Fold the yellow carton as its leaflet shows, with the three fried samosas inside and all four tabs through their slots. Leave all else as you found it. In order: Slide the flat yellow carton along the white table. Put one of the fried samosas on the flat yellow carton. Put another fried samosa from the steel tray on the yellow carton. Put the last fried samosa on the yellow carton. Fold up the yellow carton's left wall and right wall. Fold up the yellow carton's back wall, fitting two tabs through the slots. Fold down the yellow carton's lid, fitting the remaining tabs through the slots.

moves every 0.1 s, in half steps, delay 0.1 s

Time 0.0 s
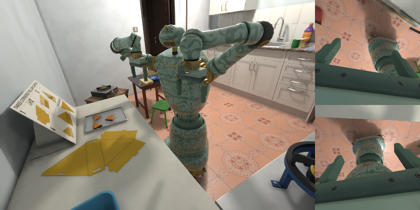C528 R464565473500600501433500575110e423520532 L528566392500600499432501574110e597510411

hold
R501492503 L501492503e500484511
R503478503e507480505 L503478503e497460523
R505462504499500502500e513462510 L505460504499500502500e499448523
R505450504e517454512 L503448503e501452513
R502446501e517450512 L502448501e501458503
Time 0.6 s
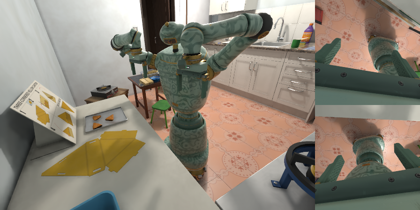C528 R464559473500600500433500575110e425515533 L528559393500600499432500574110e597503415

R498452499e517452512 L500454500e499458502
R500456500e515454511 L498456499e496456505
R500458500e514456508 L497458501e494450508
R498470499e510462507 L498470499e490444513
R497486497501500498500e505478504 L499488497e491464507
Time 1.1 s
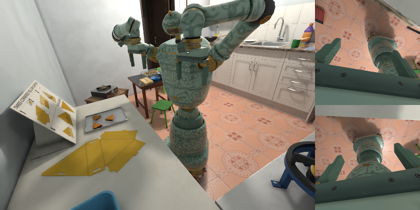C528 R464546473500600500433500574110e429502535 L528547393500600499432500574110e596490416

R499498497 L498498499500500500500e496490500
hold
hold
R501496503
hold
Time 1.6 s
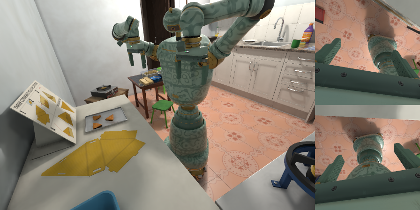C528 R464546473501600501433500574110e430499536 L527546392500600500432500574110e595486417

B500500495
B502499484
B504498470
B505497457
B506497446
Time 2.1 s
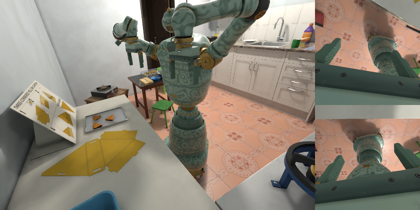C528 R459546478501600501438500579110e429499541 L518546394500600500437500578110e589486415

B508496437
B508496431
B508496428
R501498503 B508496429
B508496432
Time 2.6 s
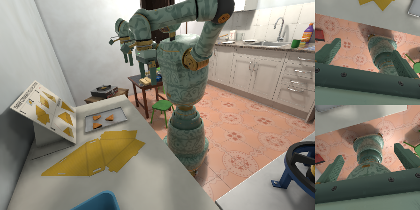C528 R445546502501600501460500592110e432499569 L480546406500600500459500591110e556485408

B508496438
B507496448
B505497459
B503499472
L503498497500500500500 B501500487
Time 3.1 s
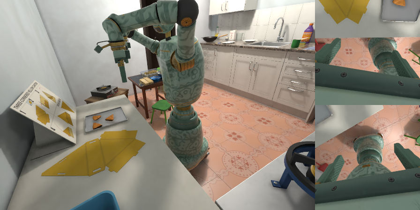C528 R437546523501600500479500598110e439499593 L452546422500600500478500598110e525485409

hold
hold
hold
L501498503
hold
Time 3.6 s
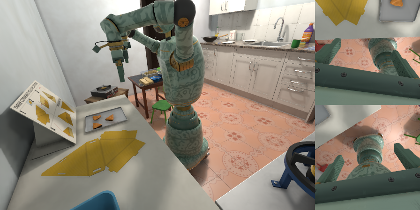C528 R437546524501600500480500598110e440499596 L451546422500600500479500598110e522485409

hold
L498538475500496500500e494536467
L494578452500490500500e491560449
L493596440500488500500e492560453
L494592443500488500500
L494590447499488502500
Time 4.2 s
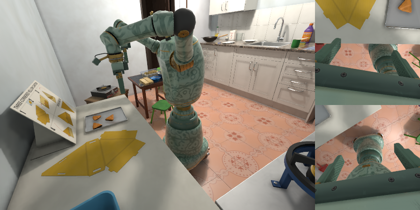C528 R437546524501600500480500598110e440499596 L450560414500600500474500596110e520495401

L493590445499488502497
L492592442500488500500
L491592444499488502500
L493592445499488502500
L493590445499488502500
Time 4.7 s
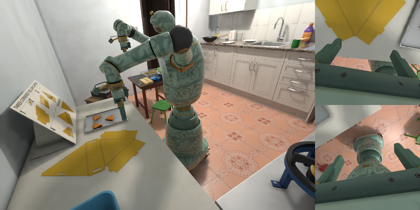C528 R437546524501600500480500598110e440499596 L448585399500600500463500593107e516508394

L491592444499488502500e478550486
L492586447499490502500e476546490
L496552468499494502500e487528495
L498514488
hold
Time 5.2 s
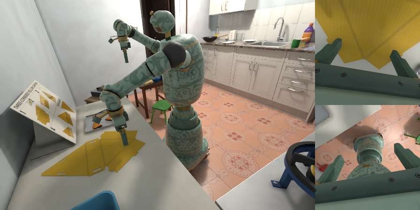C528 R437546524501600500480500598110e440499596 L447607386500600500455500589107e510519392

hold
hold
hold
L501508503
L501526507
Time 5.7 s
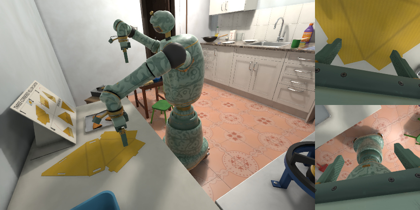C528 R437546524501600500480500598110e440499596 L446607386500600500454500589107e511519391

L501536507
L501538507
L499530506
L500516504
L502506501
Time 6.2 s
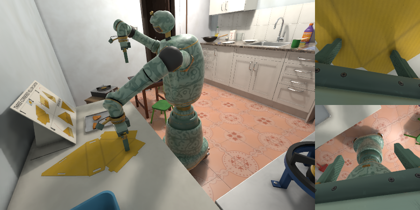C528 R437546524501600500480500598110e440499596 L447616387500600500454500589107e507522392

L502506501
hold
L502504501502500501497
L515504506502498501500
L538504518500492500500
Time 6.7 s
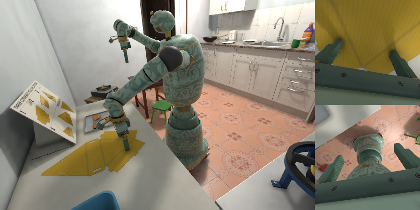C528 R437546524501600500480500598110e440499596 L447616387500600499454500589104e507522392

L556504526501488498500
L562504528503488499500
L560504528500488500500
L560504528500488500500
L562504528501488498500
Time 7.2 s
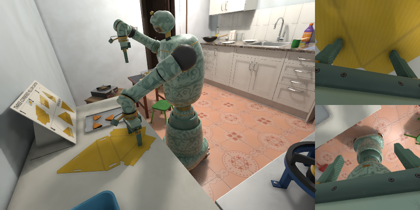C528 R437546524501600500480500598110e440499596 L461616394499600499446500584104e520522389

L562504528501490498500
L560504528501490498500
L561504530501488498500
L549504523501490498500
L526504511
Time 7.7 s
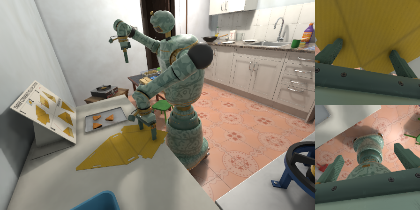C528 R438546524501600500480500598110e440499596 L476616403499600500437500578104e534521388

hold
hold
hold
L498476504500502500500
L490454509499504502496
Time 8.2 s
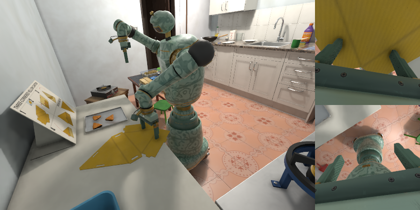C528 R437546524501600500480500598110e440499596 L478616403500600500437500577104e535519389

L466456525498514506500
L442474540499524508493
L425488549498530510500
L419494553497532512495
L417494556498534514500
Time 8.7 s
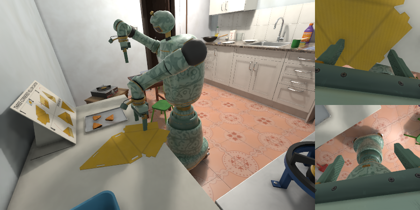C528 R437546524501600501480500598110e440499596 L464608412493600498453498588091e528518389

L416494560498534514495
L416494560498534514500
L414494559500534515494
L416492560499534517500
L417492558497534516495
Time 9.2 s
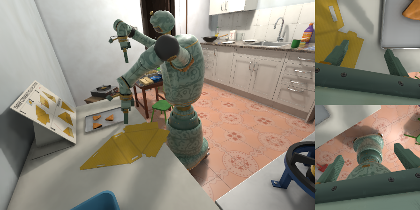C528 R437546524501600500480500598110e440499596 L441607427481598500483496598080e505513396

L417492558498534514500
L417492558498534514495
L419492559498534514500
L425492555498532514500e448518530
L453494534498520510500
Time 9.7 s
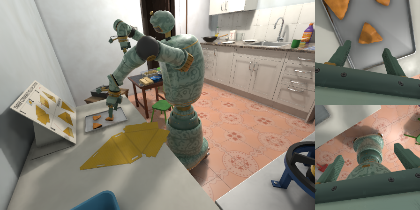C528 R437546524501600500480500598110e440499596 L418605443470595506515499599070e486513405

L482496512
L497498501501502503500
hold
hold
L501500498
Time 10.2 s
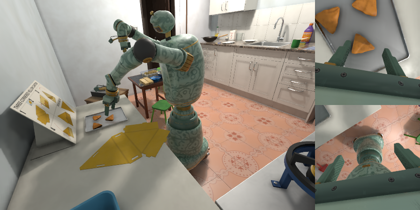C528 R437546524501600500480500598110e440499596 L414604446467594507521500598070e483515407

L501512498
L502526496
L500532496500502500500
L502532496
L502530494
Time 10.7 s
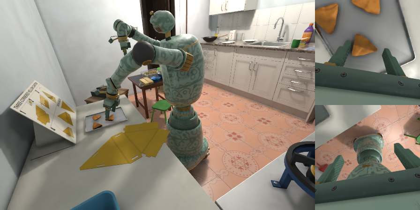C528 R437546524501600500480500598110e440499596 L414610445467594508522500597070e481517408

L502528494500502500500
L501518498
L502508501
hold
hold
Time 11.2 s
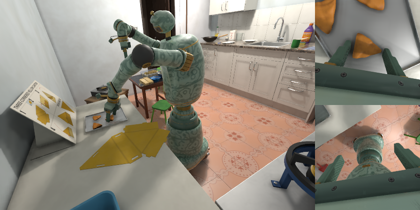C528 R438546524501600500480500598110e440499596 L414615444467594508523500597070e480520408

L502504501
L502502501
hold
L502502501500500500497
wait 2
L502502501503500499497
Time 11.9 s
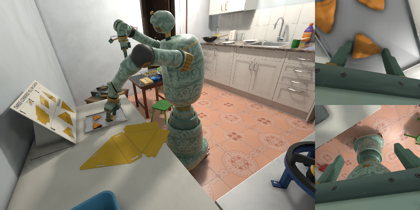C528 R437546524501600500480500598110e440499596 L414615444467594507523501597067e480520408

hold
L502502501500500500497
hold
L501502503501500498497
hold
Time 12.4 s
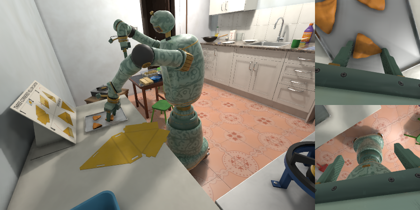C528 R437546524501600500480500598110e440499596 L414615444467594507523501597058e480520408

L501502503502500501497
hold
L501502503500500500497
L501504503501500498500
hold
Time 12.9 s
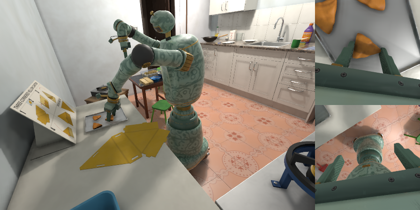C528 R438546524501600500480500598110e440499596 L414615444467594507523501597055e480520408

L501502503502500501497
hold
hold
L503502503501500498497
hold
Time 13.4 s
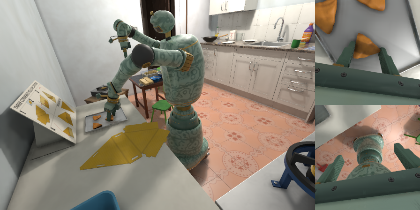C528 R437546524501600500480500598110e440499596 L414615444467594507523501597052e480520408

hold
L505476498502502501497
L514452493502504501500
L537456474500512500500
L564478456501522498497
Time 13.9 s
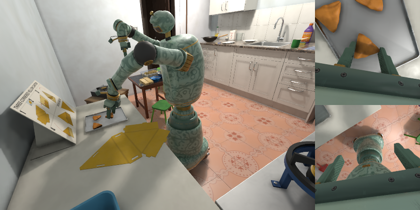C528 R437546524501600500480500598110e440499596 L417608443467594508526500597049e483517406

L580492440501528498500
L586498435500530500500
L588500435500530500500
L590500436500530500497e625558455
L590500436498530499500e631574467
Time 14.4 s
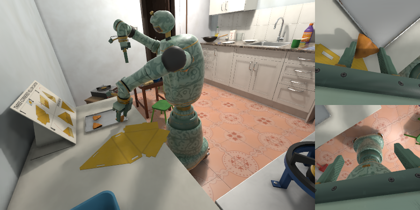C528 R437546524501600500480500598110e440499596 L439607427470594517550500587047e510522391

L593500435499530497500e632594480
L592500437501530498500
L589502438501532498500
L586506441499530497497
L577508446498526499500
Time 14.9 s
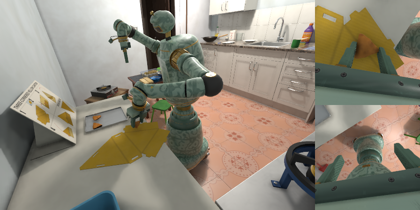C528 R438546524501600500480500598110e440499596 L463607410477594526573499568046e545550388

L558516460498518499500
L538524473499512497500
L519532486
L507534494499502497519
L503522499
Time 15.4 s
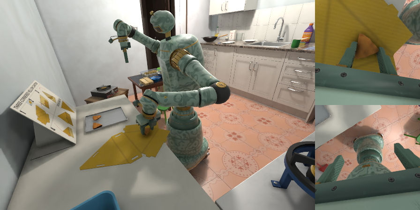C528 R437546524501600500480500598110e440499596 L474613403481594528581499558045e557562394

hold
hold
hold
hold
Le500514504
Le499538513
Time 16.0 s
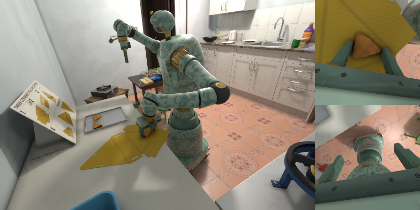C528 R437546524501600500480500598110e440499596 L474615403481594528581499558064e557563394

Le496556520
L502500501e492562525
Le486564527
L503500499e484562528
Le481558529
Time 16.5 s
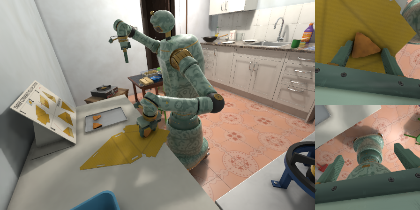C528 R438546524501600500480500598110e440499596 L474615403481594528581499558064e555577400

Le484542523
hold
hold
L497474503
L487450505
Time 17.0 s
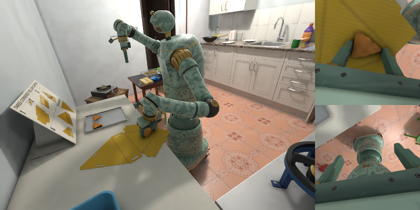C528 R437546524501600500480500598110e440499596 L474615403481594528581499558064e552586404

L460456513496504498500e464460463
L432476521493506497500e434464461
L416488525490506493500e415466466
L408494526490506493500e399476477
L408496528489508495500e391496495
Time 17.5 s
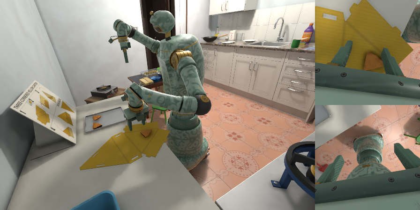C528 R437546524501600501480500598110e440499596 L458607408486596523584499555064e538575394

L405496529489508495500e386512512
L402496530489508495500e382514526
L402496530489508495500e383510535
L404494531488508497500e387504541
L403496533488508497500e390498549
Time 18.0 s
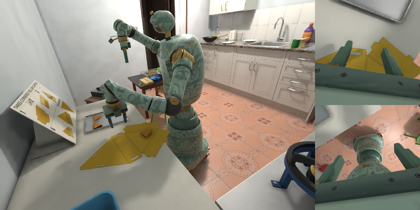C528 R437546524501600501480500598110e440499595 L432606415493599513588499548064e507576398

L402496532489508495500e393492559
L402496532487510495500e396480567
L404496531487510495500
L411496530488508497500
L445498522
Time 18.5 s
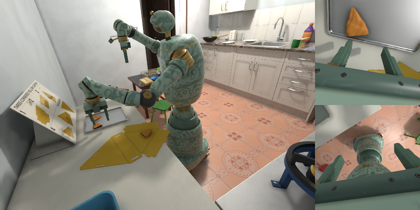C528 R437546524501600500480500598110e440499596 L406604423500600503591499541064e478571414

L481498509497502501500
hold
hold
hold
hold
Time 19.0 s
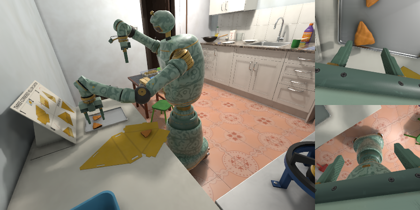C528 R437546524501600500480500598110e440499596 L401604424500600500592500540064e471569421

hold
hold
L501500503
hold
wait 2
L494522498500510500503
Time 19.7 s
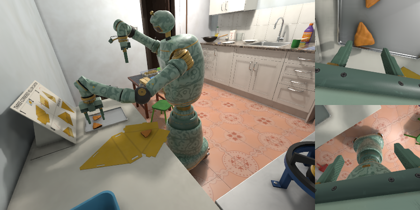C528 R437546524501600500480500598110e440499596 L401604425500600500592500540064e471569421

L488544497500518500497
L491550501500514500497
L498540499499506502497
L502522501
L500506500500500500497
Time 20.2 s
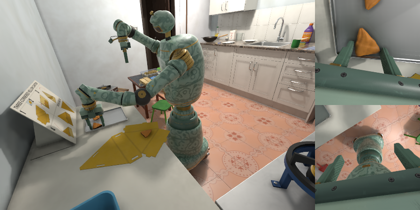C528 R437546524501600500480500598110e440499596 L399614424500600500595500531058e471573424

hold
L502502501500500500497
hold
L502502501501500498497
hold
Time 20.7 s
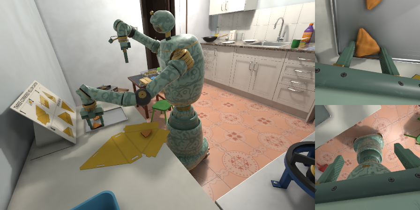C528 R437546524501600500480500598110e440499596 L399614424499600500595501531052e471573424

hold
L502502501500500500497
hold
hold
L507476499501498498497
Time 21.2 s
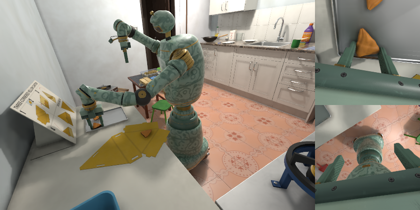C528 R437546524501600500480500598110e440499596 L399614424499600500595501531049e471573424

L518452494501496498500
L546456483500492500500
L576476469500488500497
L595490460500486500500
L602498459501486498500e595490414
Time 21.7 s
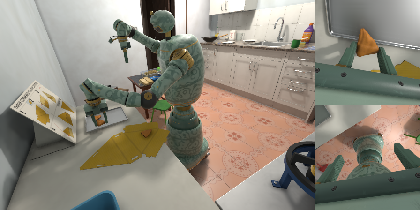C528 R437546524501600500480500598110e440499596 L411607419499600500593501538046e479573415

L606500460501484498497
L606500460501484498500
L606500460501484498500
L604500459501484498500
L597500461501484498497
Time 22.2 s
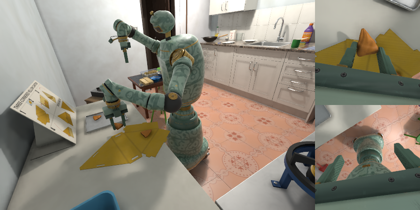C528 R437546524501600500480500598110e440499596 L439608408499600499586501551044e507570395

L589504464501486498500e594462473
L567514474501490498500
L545522482501494498500
L521532492
L508534497500498500520
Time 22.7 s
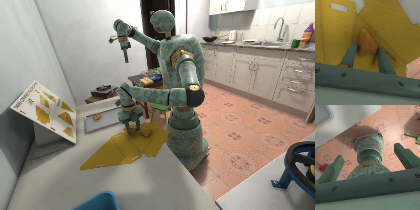C528 R437546524501600500480500598110e440499596 L457612401500600500581500559043e529561389

L503522499
hold
hold
hold
hold
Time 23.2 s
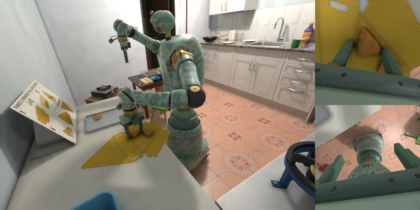C528 R437546524501600500480500598110e440499596 L458616401499600500581500559063e530562389

L497472503500502500500
L490450509500506500500
L470458524500514500500
L447478538501524498500
L430490548501532498500
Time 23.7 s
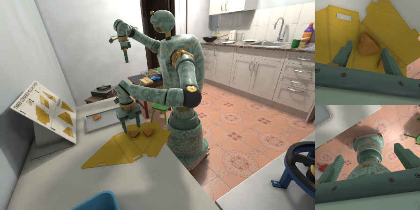C528 R438546524501600500480500598110e440499596 L453608405500600500585500553063e526562389

L425494553500536500500
L425496555499536502500
L425496555499534502500
L425496555502534501500e415524546
L425496555502536501500e419512548
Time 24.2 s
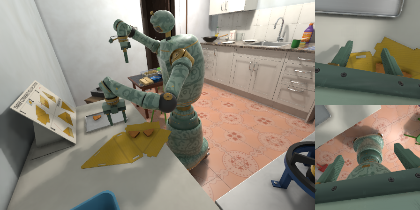C528 R437546524501600500480500598110e440499596 L432606419500600500598500522063e501571398

L425498555499536502500e423500548
L425496553499534502500
L425496553501534503500e429496559
L423496552501534503500e433488561
L425498555501536503500
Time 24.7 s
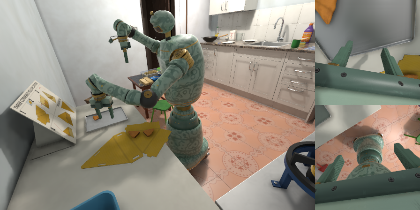C528 R437546524501600500480500598110e440499596 L411605434501600500599499488063e480571412

L425498555501536503500
L423498554501534503500
L429498550501532503500
L459500530501520503500
L487502510
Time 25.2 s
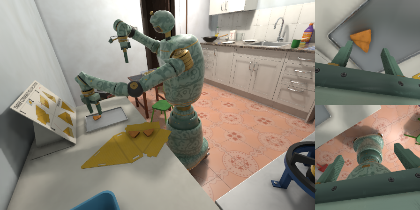C528 R437546524501600500480500598110e440499596 L391604448501600500590499457063e462565435

L499502497499500502500
hold
hold
L502500501500484500500
L502500501500468500500
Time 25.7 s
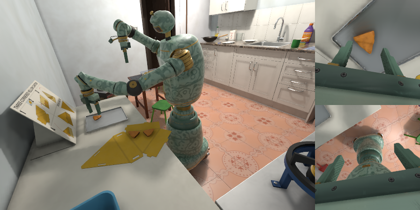C528 R437546524501600500480500598110e440499596 L390604448500600500591500458063e460565437

L499498502500464500500
L499498502500464500500
L501498503500464500500
L502500501500464500500
L500500500500464500500
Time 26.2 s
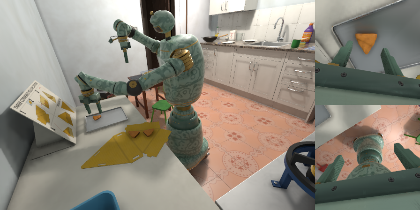C528 R437546524501600500480500598110e440499596 L390604448500600500600500491063e460564437

L499498502501464498500
L499498502499464497500
L499498502498464499500
L501498503500464500500
L501498503500464500500
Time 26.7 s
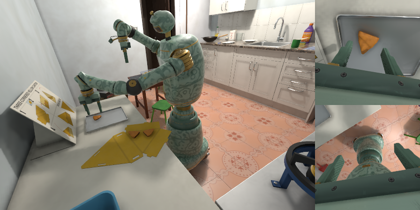C528 R437546524501600500480500598110e440499596 L389604449500600500597500526063e460563437

L499500502500464500500
L499502502500468500500
L501510503498474499500
L502516501498480499500
L502524501500488500500
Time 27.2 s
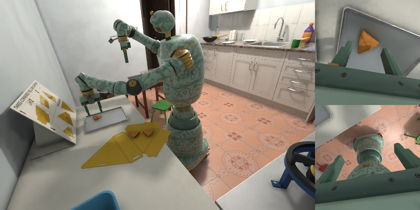C528 R437546524501600500480500598110e440499596 L389606449500600500585500553063e460564437

L500530500500494500497
L500536500500496500500
L502536501500498500497
L502522501
L502504501500500500497
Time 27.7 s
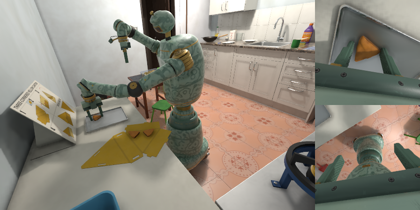C528 R437546524501600500480500598110e440499596 L389614449500600500582500557056e461567438

hold
L502504501502500501497
hold
L502504501501500498497
hold
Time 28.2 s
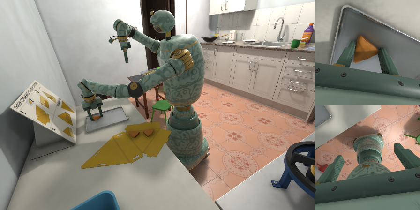C528 R438546524501600500480500598110e440499596 L389614449499600500582501558050e461568438

hold
L505478498503502499497
L512454492
L533456473500500500500
L558474455500498500497
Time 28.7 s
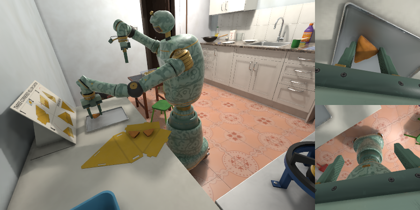C528 R437546524501600500480500598110e440499596 L391608448500600500582500557048e461566436

L573490442
L579496436
L582498435498500499497
L582500435
L582500435501500498500
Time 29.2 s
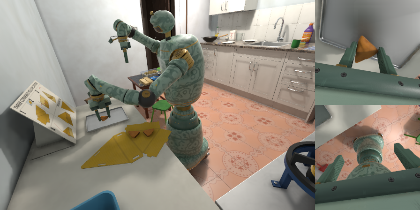C528 R437546524501600500480500598110e440499596 L411607432499600499582501558045e477571415

L583500433501500498497
L582500435e582498446
L584498436501498498500e583496453
L584498436
L582498435500500500497
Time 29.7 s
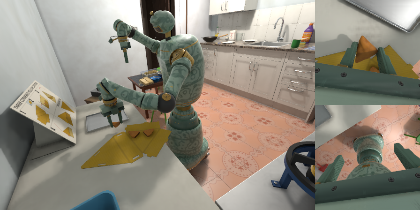C528 R437546524501600500480500598110e440499596 L433607414499600500581501558043e500571399

L582500435
L582500435
L582498435
L581498437499498497500
L574502443499498497497
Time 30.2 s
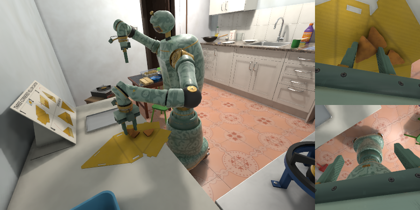C528 R437546524501600500480500598110e440499596 L456608396499600500581500559042e526562389

L562506450500500500500
L542512463
L525520478
L513530490
L505532498498500499522
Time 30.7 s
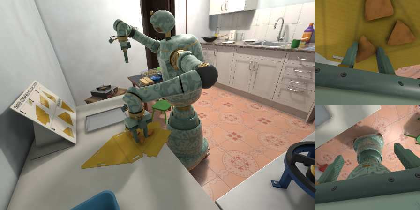C528 R437546524501600500480500598110e440499596 L469612386500600500581500559041e539540386

L502520501
hold
L502500501
hold
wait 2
L499470502
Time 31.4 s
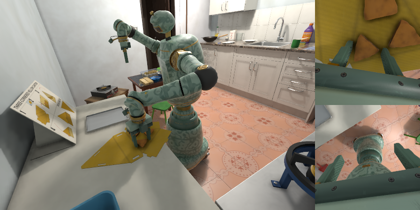C528 R437546524501600500480500598110e440499596 L469616386500600500581500559063e539542386

L499444502
L499434502e503440503
L500438500e500448504
L502462501502500501500e503474503
Le504492502
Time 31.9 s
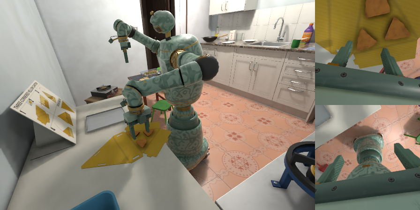C528 R437546524501600500480500598110e440499596 L469603386500600499581500559063e539531387

hold
hold
hold
B499500506
B498500516
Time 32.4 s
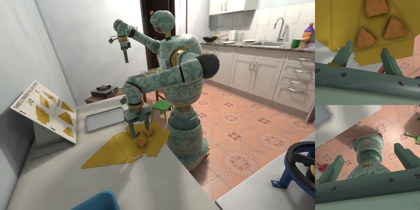C528 R437546524501600500480500598110e440499596 L469601386500600500581500559063e540530387

B496501527
B494501537
B493501546
B492500555
B491500562
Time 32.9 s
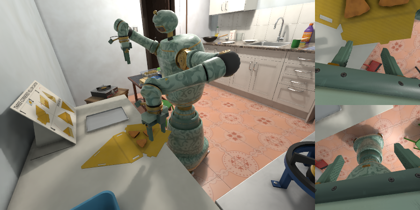C528 R442546510501600500467500595110e436499584 L492602378500600500572500570063e558530388

B490501568
B489501573
B488501577
B488501578
B489501577
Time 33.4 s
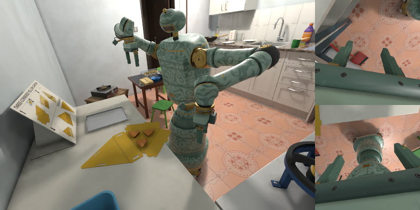C528 R456546485501600501443500582110e430499555 L541602371500600500550500586063e600530399

B489501575
B489501572
B490501567
B491501561
B492501552
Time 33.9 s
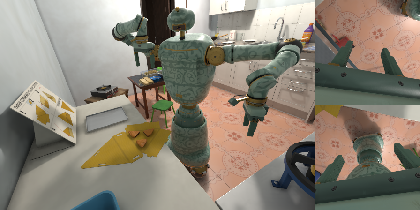C528 R477546465500600501423500563110e433499525 L589602378499600500525500597063e640530422

B493500543
B495500534
B497500523
B498501512
hold
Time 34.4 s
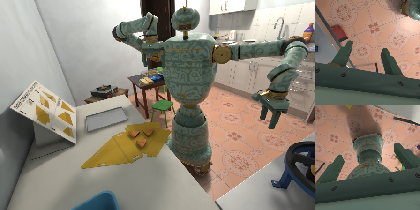C528 R489546458500600501415500552110e438499509 L612602387500600500512500599063e658530439

hold
hold
hold
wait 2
R502500501
R504502500499498497500
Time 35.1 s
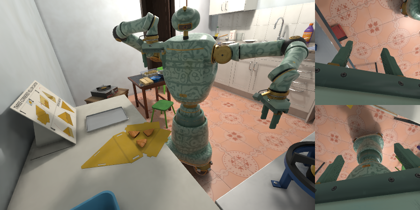C528 R489546458500600501415500552110e439499508 L612602387500600500511500599063e659530440

R511504500501494494500e500500500
R515506500501490492500
R522510499500488489500e502502496
R528512496500488485500e497502501
R534512497499486482500e499504497
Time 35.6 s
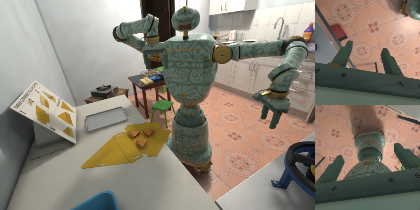C528 R493548457506600501412505547110e439500508 L612602387500600500511500599063e659530440

R540514498499484478500e497506497
R546514498498484473500e496506498
R552512496495484470500e496506500
R557508494495484465500e497508497
R561504494494486463500e496512494
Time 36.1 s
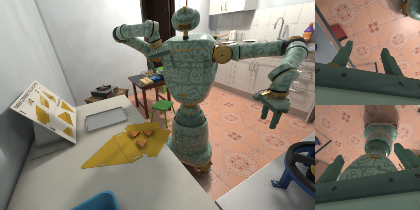C528 R504551456528596502409526533110e438501507 L612602387500600500511500599063e659530440

R567500491493490460500e495510496
R568496488493496456500e499510493
R569488481489500454500e495512496
R564484473487506453500e495512496
R559478464488512451500e495512496
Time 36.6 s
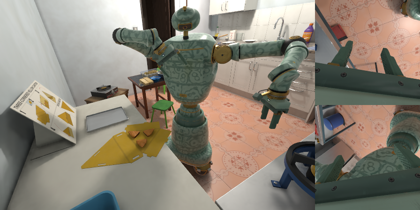C528 R522551452562579499424560523110e438503505 L612602387500600500511500599063e659530440

R550476454487520453500e497514492
R536476441488528458500e497514492
R523480431489536460500e499512491
R507486423489542465500e499514491
R490494415488548473500e499514491
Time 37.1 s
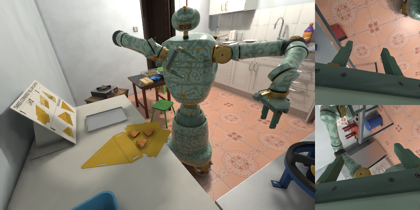C528 R534545438585546475460588527110e438506503 L612602387500600500511500599063e659530440

R474506413489554480500e500514489
R459518413493558486500e504516484
R447528419496560494500e505518483
R435540427497562501500e508516482
R424548439499562508500e510512482
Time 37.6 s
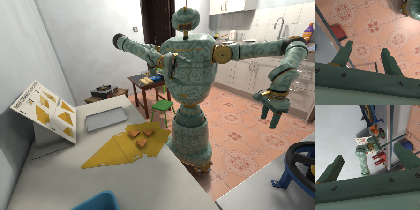C528 R526548415568529433490594532110e438511499 L612602387500600500511500599063e659530440

R417554454501560513500e510512482
R414560468505558519500e512514477
R408564482507556525500e513512479
R405564499510554533500e516514478
R408560513512550538500e516514478
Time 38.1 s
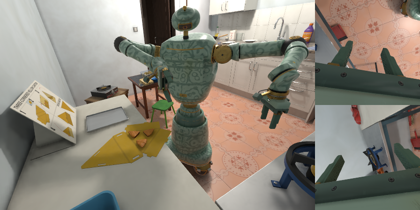C528 R503564403518538409495593537110e441514494 L612602387500600500511500599063e659530440

R410554527513546540500e515514480
R415546536515542541500e514512482
R421538543518536545500e514516482
R430530548521532548500e514516482
R438520548521526548500e516512483
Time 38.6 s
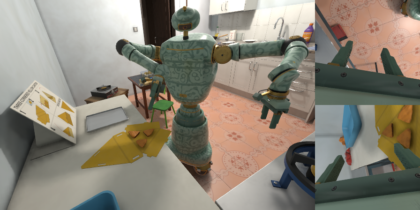C528 R480578410466546418480582554110e444519490 L612602387500600500511500599063e659530440

R449510548521522548500e516514483
R456504547521518548500e513516484
R465498542522512546500e512510488
R472494536521508544500e512514488
R480490531521506542500e512514488
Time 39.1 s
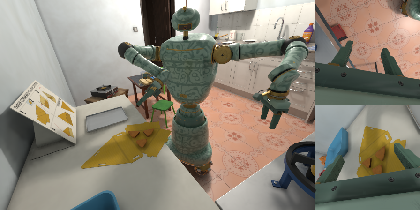C528 R466581423434538435460555573110e447522486 L612602387500600500511500599063e659530440

R487490525520504539500e512514488
R492488518517502536500e514510488
R496488514517500531500e510506491
R500490511516498529500e510508491
R501492507515496526500e507504494
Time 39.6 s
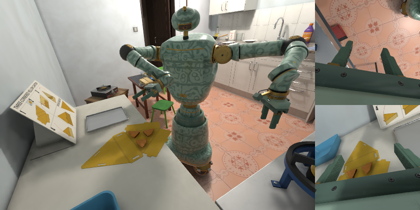C528 R463578429422523442447524581110e450525483 L612602387500600500511500599063e659530440

R502492505513496521500e506502496
R502494505510496517500e506502496
R503496503508498512500e502508496
R504496502507498509500
R502498501504498506500
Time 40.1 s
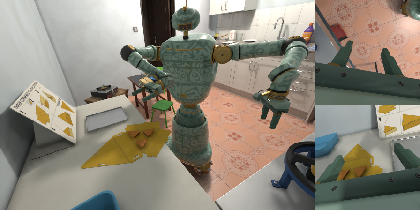C528 R463577430420515442441504581110e451527482 L612602387500600500511500599063e659530440

R502496501
hold
R500500500500500500500
hold
hold
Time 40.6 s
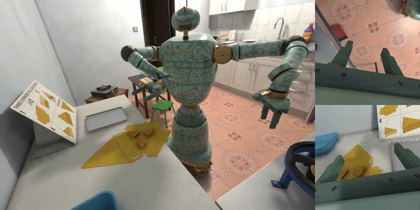C528 R463576430420514441441500580110e451527482 L612602387500600500511500599063e659530440

R526520496503502497487e529504482 L466502509502508501497e500570489
R549542488506502492500e559504469 L436504518502512501500e490650478
R562554483507502488487e565514465 L424506520500514500495e466654473
R569560481510500487500e556536470 L407504519498518499500e445614461
R572564483511500485486e550558474 L397502522498522499500e433580454
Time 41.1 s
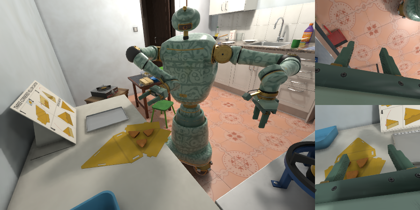C528 R472584428420520443442500581084e461528476 L601602389499600501519499598057e656553436

R573566481511502485500e548568479 L395502523500522500500
R573566481510502487489e546572485 L397504523502520501495
R571566482507500488500 L397502522500520500500
R561564485506500492495 L397502523500520500497
R545560486501500498500 L397502523501520503500
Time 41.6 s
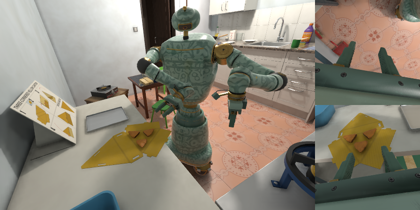C528 R492603422423535447443500582059e476546471 L572603395500600500538500592052e636568423

R530558487495498507500 L399502522501522503497
R514558488489498515500e536576513 L399502522499520502500
R499556491485500520506e527590524 L397504523500520500497e411500473
R490556493484500523500e526592531 L397504523500520500500e412492478
R489544495487498521500e522570529 L398502524499520502500
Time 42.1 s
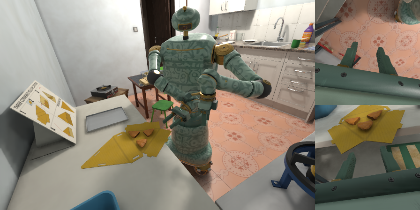C528 R499619419420525446444500583060e487567473 L544604401501600500556499583043e612571414

R496520500493498512500 L398502524501520503500
R497504501 L399502522501520503495
L399504522501520503500e406496506
L397504522499522502497
L397502523499522502500
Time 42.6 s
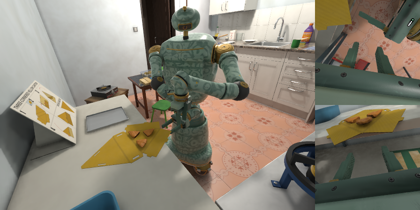C528 R498625418418513444444500583060e491576477 L516605407501600500571499571038e585570413

L404506522499518502500
L416512519501516503500
L437522515501514503500
L466536507
L490536502499502502497e491532520
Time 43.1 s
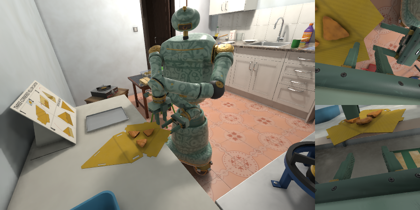C528 R498625418418514444444500583060e491576477 L491607412501600500582499557035e561570421

L500520500
L500506500
hold
L502500501
hold
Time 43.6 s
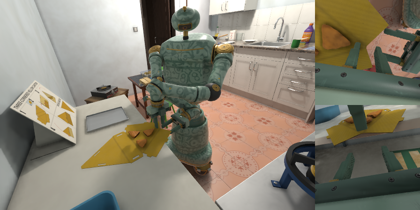C528 R498625418418514444444500583060e491576477 L490612413500600500583500556032e560574424

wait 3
R501498503
L502498501
hold
hold
R502498501462506473470e487524514
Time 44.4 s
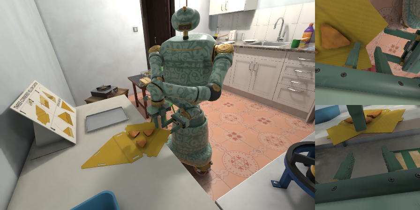C528 R498625418418514444444500583060e490576477 L490612413500600500583500556032e560574424

R500498500422512447500
R497500501410514440500
R502498501410514440500e491540527
R501498503410514440500
R499500502410514440500
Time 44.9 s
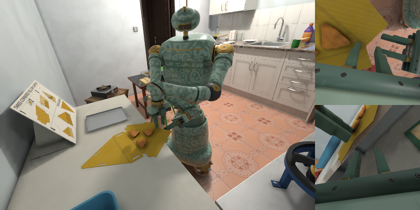C528 R498625418418514444467568565030e488584482 L490612413500600500583500556032e560574424

R500500500408514439500
R500498500410514440500
R499498502411514438500
R499500502411514438500
R502500501410516440500
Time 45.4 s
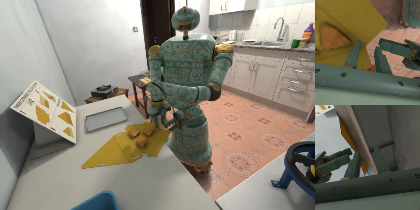C528 R498625418418514444525596488030e487593489 L490612413500600500583500556032e560574424

R502498501410516440500e508518517
R502498501410514440500
R499500502410514440500
R499500502410516440500
R500498500411516438500
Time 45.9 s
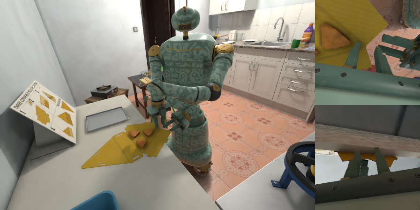C528 R498625418418514444558528423030e489598494 L490612413500600500583500556032e560574424

R502498501410514440500e511512515
R499500502410514440500
R500500500410514440500
R500500500411516438500
R502498501411516438500e512510514
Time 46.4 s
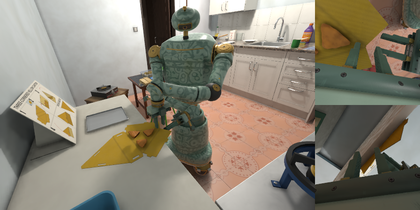C528 R498625418419514444533432435030e493603499 L490612413500600500583500556032e560574424

R501498503410514440500 L500498500
R502498501410514440500
R502500501409516438500e508504508
R502500501411516438500e499498497
R500498500410516440530e498500499
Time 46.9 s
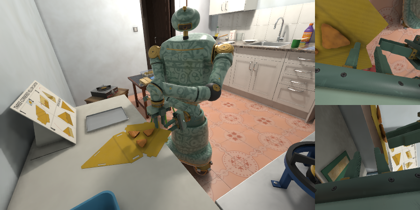C528 R498625418418514444475404512030e496605503 L490612413500600500583500556032e560574424

R499498502410514440500e500500500
R499498502409514438500e498498499
R502500501409514438500e499498497
R502500501416514442500e499500497
R500498500449510465500
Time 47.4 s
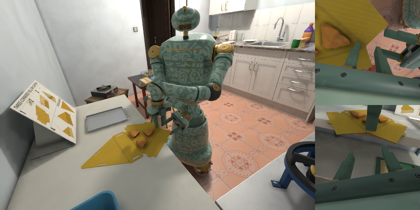C528 R498625418418514444442472577060e496605503 L490612413500600500583500556032e560574424

R499498502483504488500
hold
hold
L500500500
L500506496
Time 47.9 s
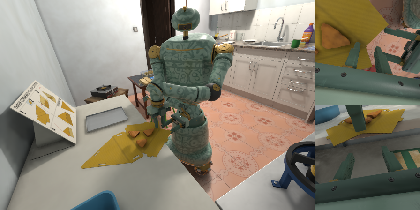C528 R498625418418514444444500583060e496605503 L490612412500600500583500556032e560574424

L502512490
L501514487
L501512487
L501508494
L501504498
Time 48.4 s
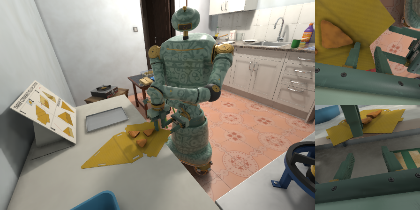C528 R498625418418514444444500583060e496605503 L490615410500600500583500556032e560575424

L502504501
hold
hold
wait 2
R489486485500500500512
R479474472500500500519
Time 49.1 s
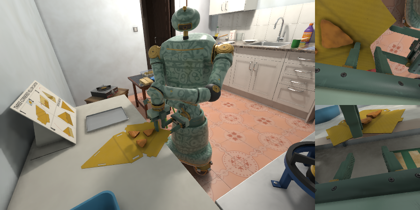C528 R498625418418514444444499583060e496605503 L490615409500600499583500556032e560576424

R479468472 L500502500
R483466478
R490462487
R495460496498498499495e484492491
R493460495e482492490
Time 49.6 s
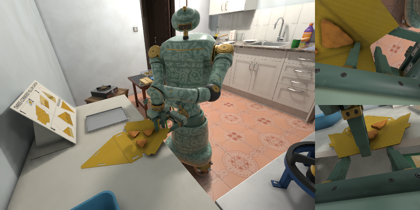C528 R493616412418514444444500583079e493602499 L490615409500600500583500556032e560575424

R490466493499500502482e487494490
R485478489
R479488487500500500490 L502502501
R478494486500500500484
R479498487500500500485
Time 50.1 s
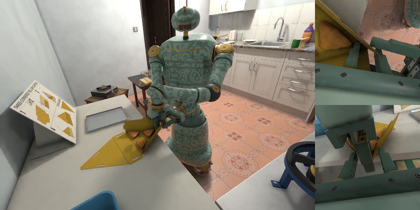C528 R489609409418514444443500582041e489600496 L490615409500600500583500556032e560576424

R481498488 L502502501
R484500491
R491500496
hold
hold
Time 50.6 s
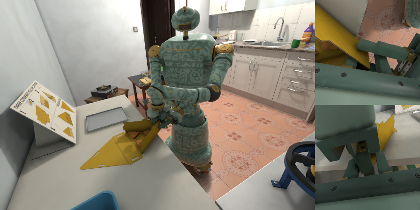C528 R486609407419514444443500582032e487599495 L490615409500600500583500556032e560576424

L502504501500498500494
L500504500503498499500
L498504499
L498504499501500498494
L496504498500500500500
L498504499500500500494
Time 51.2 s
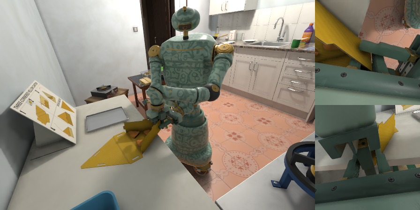C528 R486609407419514443443500582032e487599495 L489615409500600500582500557021e559575425

L499504497
L500504500503500499494
L500504500507500494500
R497500501499502502512 L502502501509500489500
R501502503 L502504501508500491500
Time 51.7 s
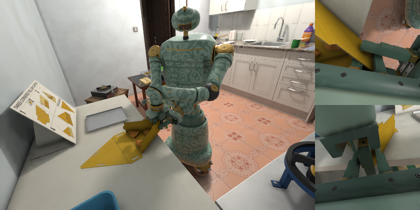C528 R486609407419514444443500582032e487599495 L488615409501600500582499557017e558574425

R512502507500500500503
R531498524501498498500
R541496541501498494494
R517494553500496485500e489528537
R484492558501494477494e457532549
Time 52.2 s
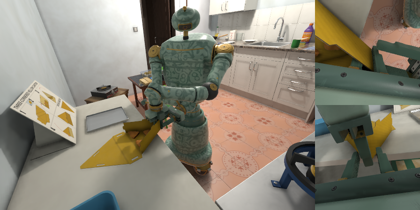C528 R492609412419515443443501582037e490602498 L488615409502600501582498557018e557573425

R457492564501492472494e439532561
R448492561501490468494
R443494547500488465494
R441494531498488464494 L507506505
R440492514497488466500e432494538 L517506512
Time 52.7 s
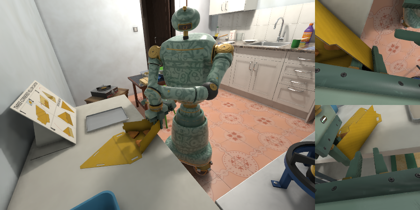C528 R482607428433537436437517576028e474610514 L488615409502600501582498557018e557573425

R440492498494488467494e427484530 L529508519
R440492488494488467500e428478526 L529510519503500499500
R440494483495486465494e428474526 L521512513500500504500
R441490481493486465500e428470526 L512512507498500510500
R441492481493486466497e432466528 L505514504494498515500
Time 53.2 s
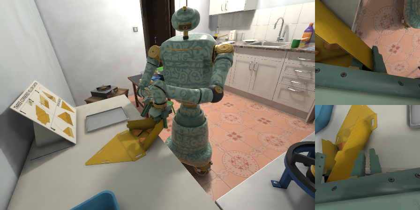C528 R465605427456553427438541567011e455605523 L493615412498600499582502557017e564577423

R441490481493486466500e435462529 L504516502493498517500
R442490482494486467497 L502514501491500516500
R442490482494484467500 L502514501491500516500
R441490479493484465500 L502514501491500516504
R444494478493486466500
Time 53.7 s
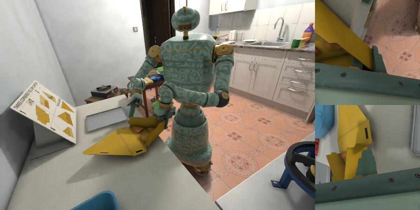C528 R449603422484558420447563556000e438595531 L493617412481598490580522556017e573586425

R447500475494488467500 L502506501500500500500
R450512470495488470500 L502506501
R455520463495488472500
R460526461494488473500
R464530461495490476500
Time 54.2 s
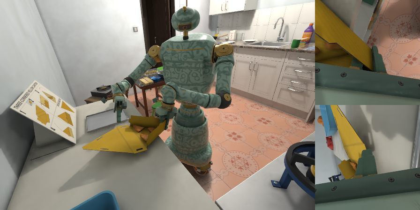C528 R435605414511554417463580547000e432588530 L493618412476596488579527555016e575588426

R480520474497494486500
R495508491
hold
hold
hold
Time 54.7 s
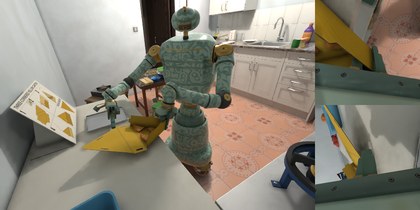C528 R429609408521550416470585543000e433587525 L493618412476596488579527555016e575588426

hold
hold
R501502498
hold
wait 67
L501508498499500502500
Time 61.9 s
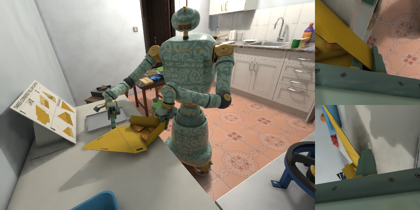C528 R430609408521550416470585543000e433587524 L493618412476596488579526555016e575588426

L501510498498500506500
L501510498497500507500
L500508500498498506500
L500508500499498502500
hold
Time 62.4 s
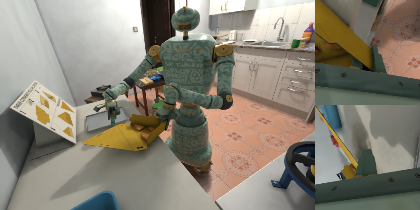C528 R430609408521550416470585543000e433587524 L493619412470594485577533554016e578591427

L501506498501500498500
hold
hold
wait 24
R511500489
R522500479
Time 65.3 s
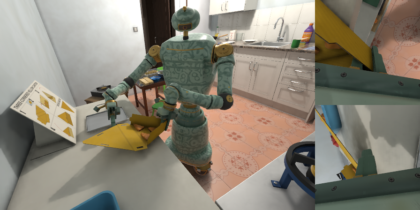C528 R430609408521550416470585543000e433587524 L493619412469594485577534554016e579591427

R525500476
R523500477 L500504500502500496500
R517498486 L500502500509500484500
R509498495 L500496500515500474500
R504500500 L499494502518500468500
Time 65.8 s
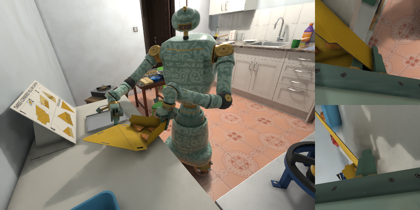C528 R435609403521550416470585543000e436588520 L493618412476596488579527556016e577589426

R504500500 L497494501518502468500
R504498500 L496496500516502472500
R503496497 L493498497515502476500
R500496496 L488500493513502479500
R496496494 L486502492511502485500
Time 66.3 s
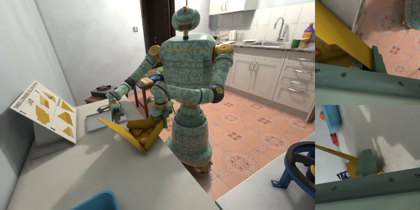C528 R436609403521550416470585543000e436588520 L492615411499600500582501558017e564578423

R494494493 L484504491509502489500
R494496493 L479506489508502492504
R494500493501500498500 L476508485
R494500493 L477508488
R497498497 L487508495
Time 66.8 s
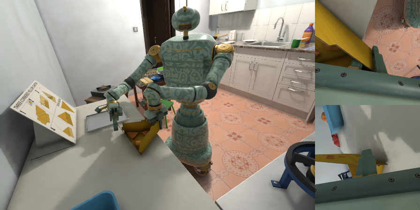C528 R435607401521550416471585543000e436587518 L487615407502600500582498557018e555573426

R500496500
R505498504
R508496508 L501506503
R509496510
R510496513
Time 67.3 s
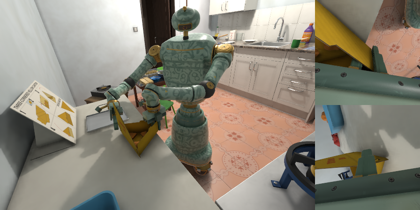C528 R436606402521550416471585543000e435587518 L485615406502600501582498557018e553571427

R512496514
R512496514
hold
hold
hold
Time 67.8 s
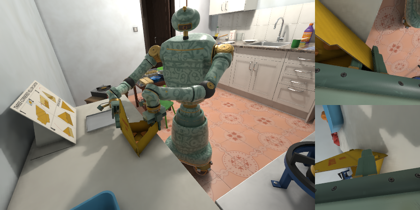C528 R437606405521550416471585544000e434587522 L485615406502600501583498556018e553572426

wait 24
R491492490 L500500504504498495500
R479486478499498502500 L500498504503498497514
R482480475500498504500 L501496503502500501500
R498474480501500507500 L500486500
R505468483503500508500 L500450500499500502500
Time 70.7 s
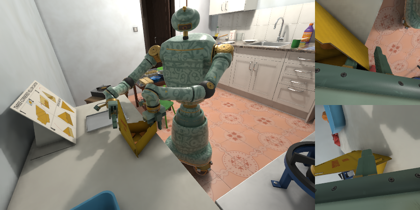C528 R434603401521550416469585543000e435585517 L485615406502600501582498557032e553572426

R509466484503498508500 L499418502499498502500
R510466482502498510500 L497416501502496505500
R510468482502498510500 L496434500502492510500
R512468483502498510500 L493458501505484513500e510494491
R512468483502498510500 L490478502509480519497e514512497
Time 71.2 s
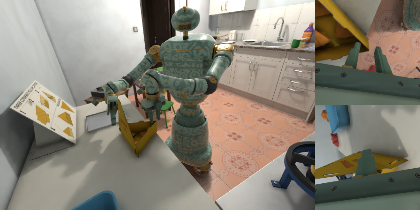C528 R436595396518554418462581545000e434579511 L485598406497600501580502560032e554563422

R510466482502498510500 L488492502512476523500e521524496
R510466482502498510500 L488498502511474524500
R512468483503498508500 L488500503511474524500
R512466483503498508500 L486498503511474524500
R512466483502500510500 L487498501510474522500
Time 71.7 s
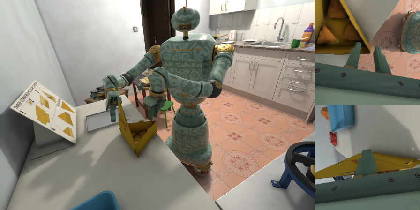C528 R439586390515558420454576546000e435573504 L481595407475596508564510577029e560570421

R510466482502500510500 L487498501510474522497
R509466484502498510500 L487498501511474524500
R512466483502498510500 L487496501511474524497
R510466482502498510500 L489496500511476524500
R510466482503498508500 L489498500511476524500
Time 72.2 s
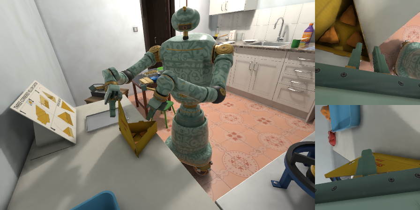C528 R441577385511561421447570547000e437566497 L477594407452587510540512591025e566579423

R509468484503498508500 L487498499511474524500
R512468483502498510500 L487496499510474524500
R512466483502498510500 L489496500510474524500
R511466485501498509500 L490496498511474524497
R506480492500500504500 L490496498511474524500e509538534
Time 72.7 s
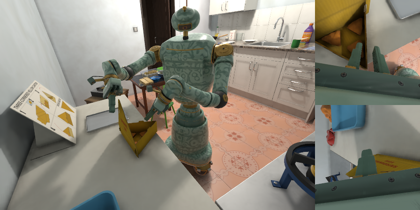C528 R444568380507564423440564548000e441558490 L474594407431573504515509599025e572589428

L487498499510474522500e506538537
R499498502 L491510501507480518500
L494524498505486513500
L498540499503492508500
L499550502
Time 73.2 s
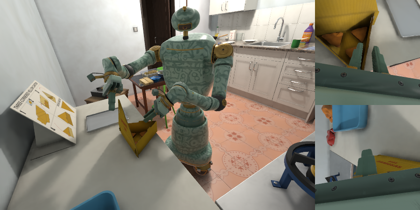C528 R445566379506564423439563548000e442555489 L471596406419559495494500600022e574598436

L501534503499498502500
hold
L502500501500500500500
hold
hold
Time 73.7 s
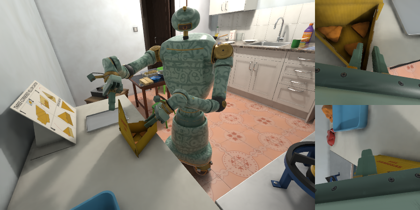C528 R445566379506564423439563548000e442555489 L471603406418557494492499600022e576601439

hold
hold
R500496500
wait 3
L500498500500500500478
hold
hold
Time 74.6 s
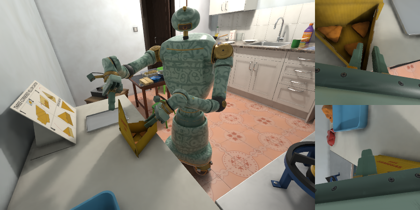C528 R445565379506564423439563548000e442555489 L471603406418557494492500600020e576601439

hold
R513500510
R533500525
R546502535
R552508537
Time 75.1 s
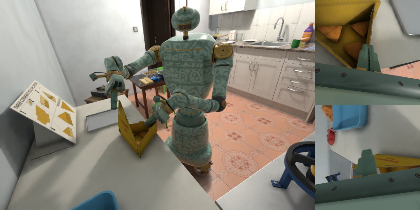C528 R448565381506564423439563548000e441557490 L471603406418557494492500600001e576601439

R551514535
R551520533
R548526531
R542530529
R534534523
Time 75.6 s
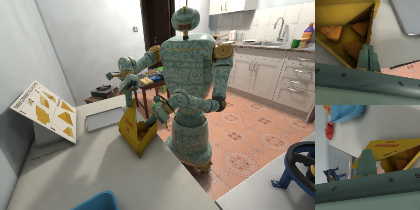C528 R461570391506564423439563548000e438564495 L471603406418557494492500600001e576601439

R530536521
R527536518
R522536514
R515526511 L499500502500500500520
R508512506
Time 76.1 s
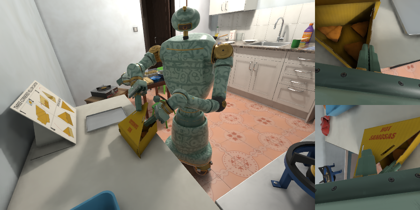C528 R469579396506564423439563548000e439571499 L471603406418557494492500600001e576601439

hold
L502498501
R501502503 L522484500
R507508505e497500503 L554460501
R510514507 L574450490
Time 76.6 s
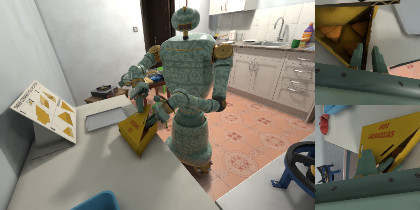C528 R470581397506564423439563548000e439573500 L473601406418557494492500600021e577601439

R510518507 L572454468
R509524508 L565462445e540480467
R509526508 L558468429e533476468
R510526507 L545478441
R508526506 L521488472
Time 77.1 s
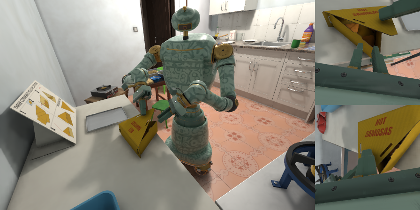C528 R473587399506564423439563548000e439576501 L491591395418558494492499600021e589597431

R508526506
R506524507 L499498502499500502500
R505522504
R505522504
R503516503 L500500500
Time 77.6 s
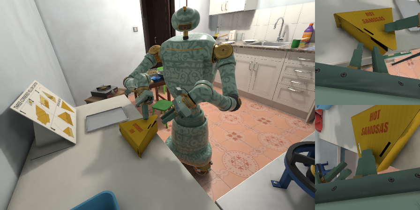C528 R475594400506564423439563548000e440580503 L493589392418557494492499600021e591596429

hold
hold
hold
R500504500
R500506500
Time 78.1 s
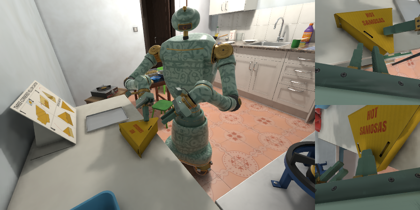C528 R475596400506564423439563548000e441581504 L493589391418557494492500600021e591596429

R502504501
hold
hold
R500502500
R500506500
hold
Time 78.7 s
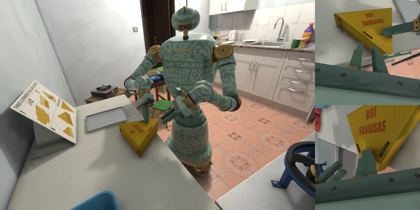C528 R475598400506564423439563548000e441582504 L493589391418557494492500600021e591596429

hold
hold
R501480503 L505486489500500500513
R499456506500500500518 L510472476500500500526
R493446521 L513468471
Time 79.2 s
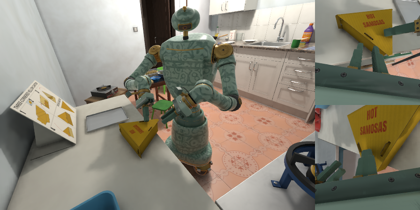C528 R475595400506564423439563548000e441581504 L494587390418557494492500600035e591595429

R486448538500500500538 L513468471500500500513
R480446552 L511468474
R478448562502500501526 L510470476
R479448565 L507480483
R479452560500500500500
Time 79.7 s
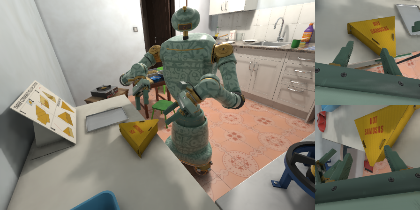C528 R470581413506564424439563548070e433575509 L497579382418557494492499600060e591589423

R486472538
R496490514
hold
hold
R499500502
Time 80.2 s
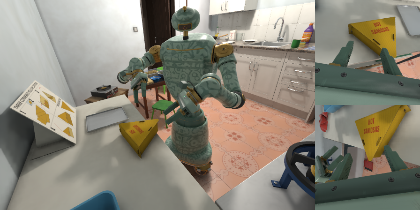C528 R468576419506564423439563548070e428572515 L497579382418557494492499600060e591588422

hold
hold
hold
hold
hold
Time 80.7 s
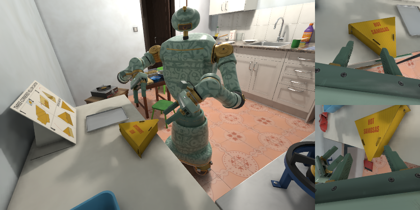C528 R468576419506564423439563548070e428572515 L497579382418557494492499600060e591588422

hold
hold
hold
hold
hold
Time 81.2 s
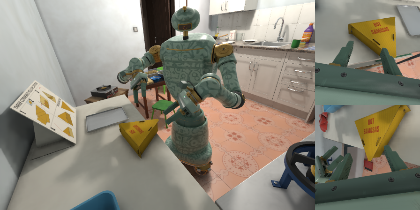C528 R468576419506564423439563548070e428572515 L497579382418557494492499600060e591588422

done
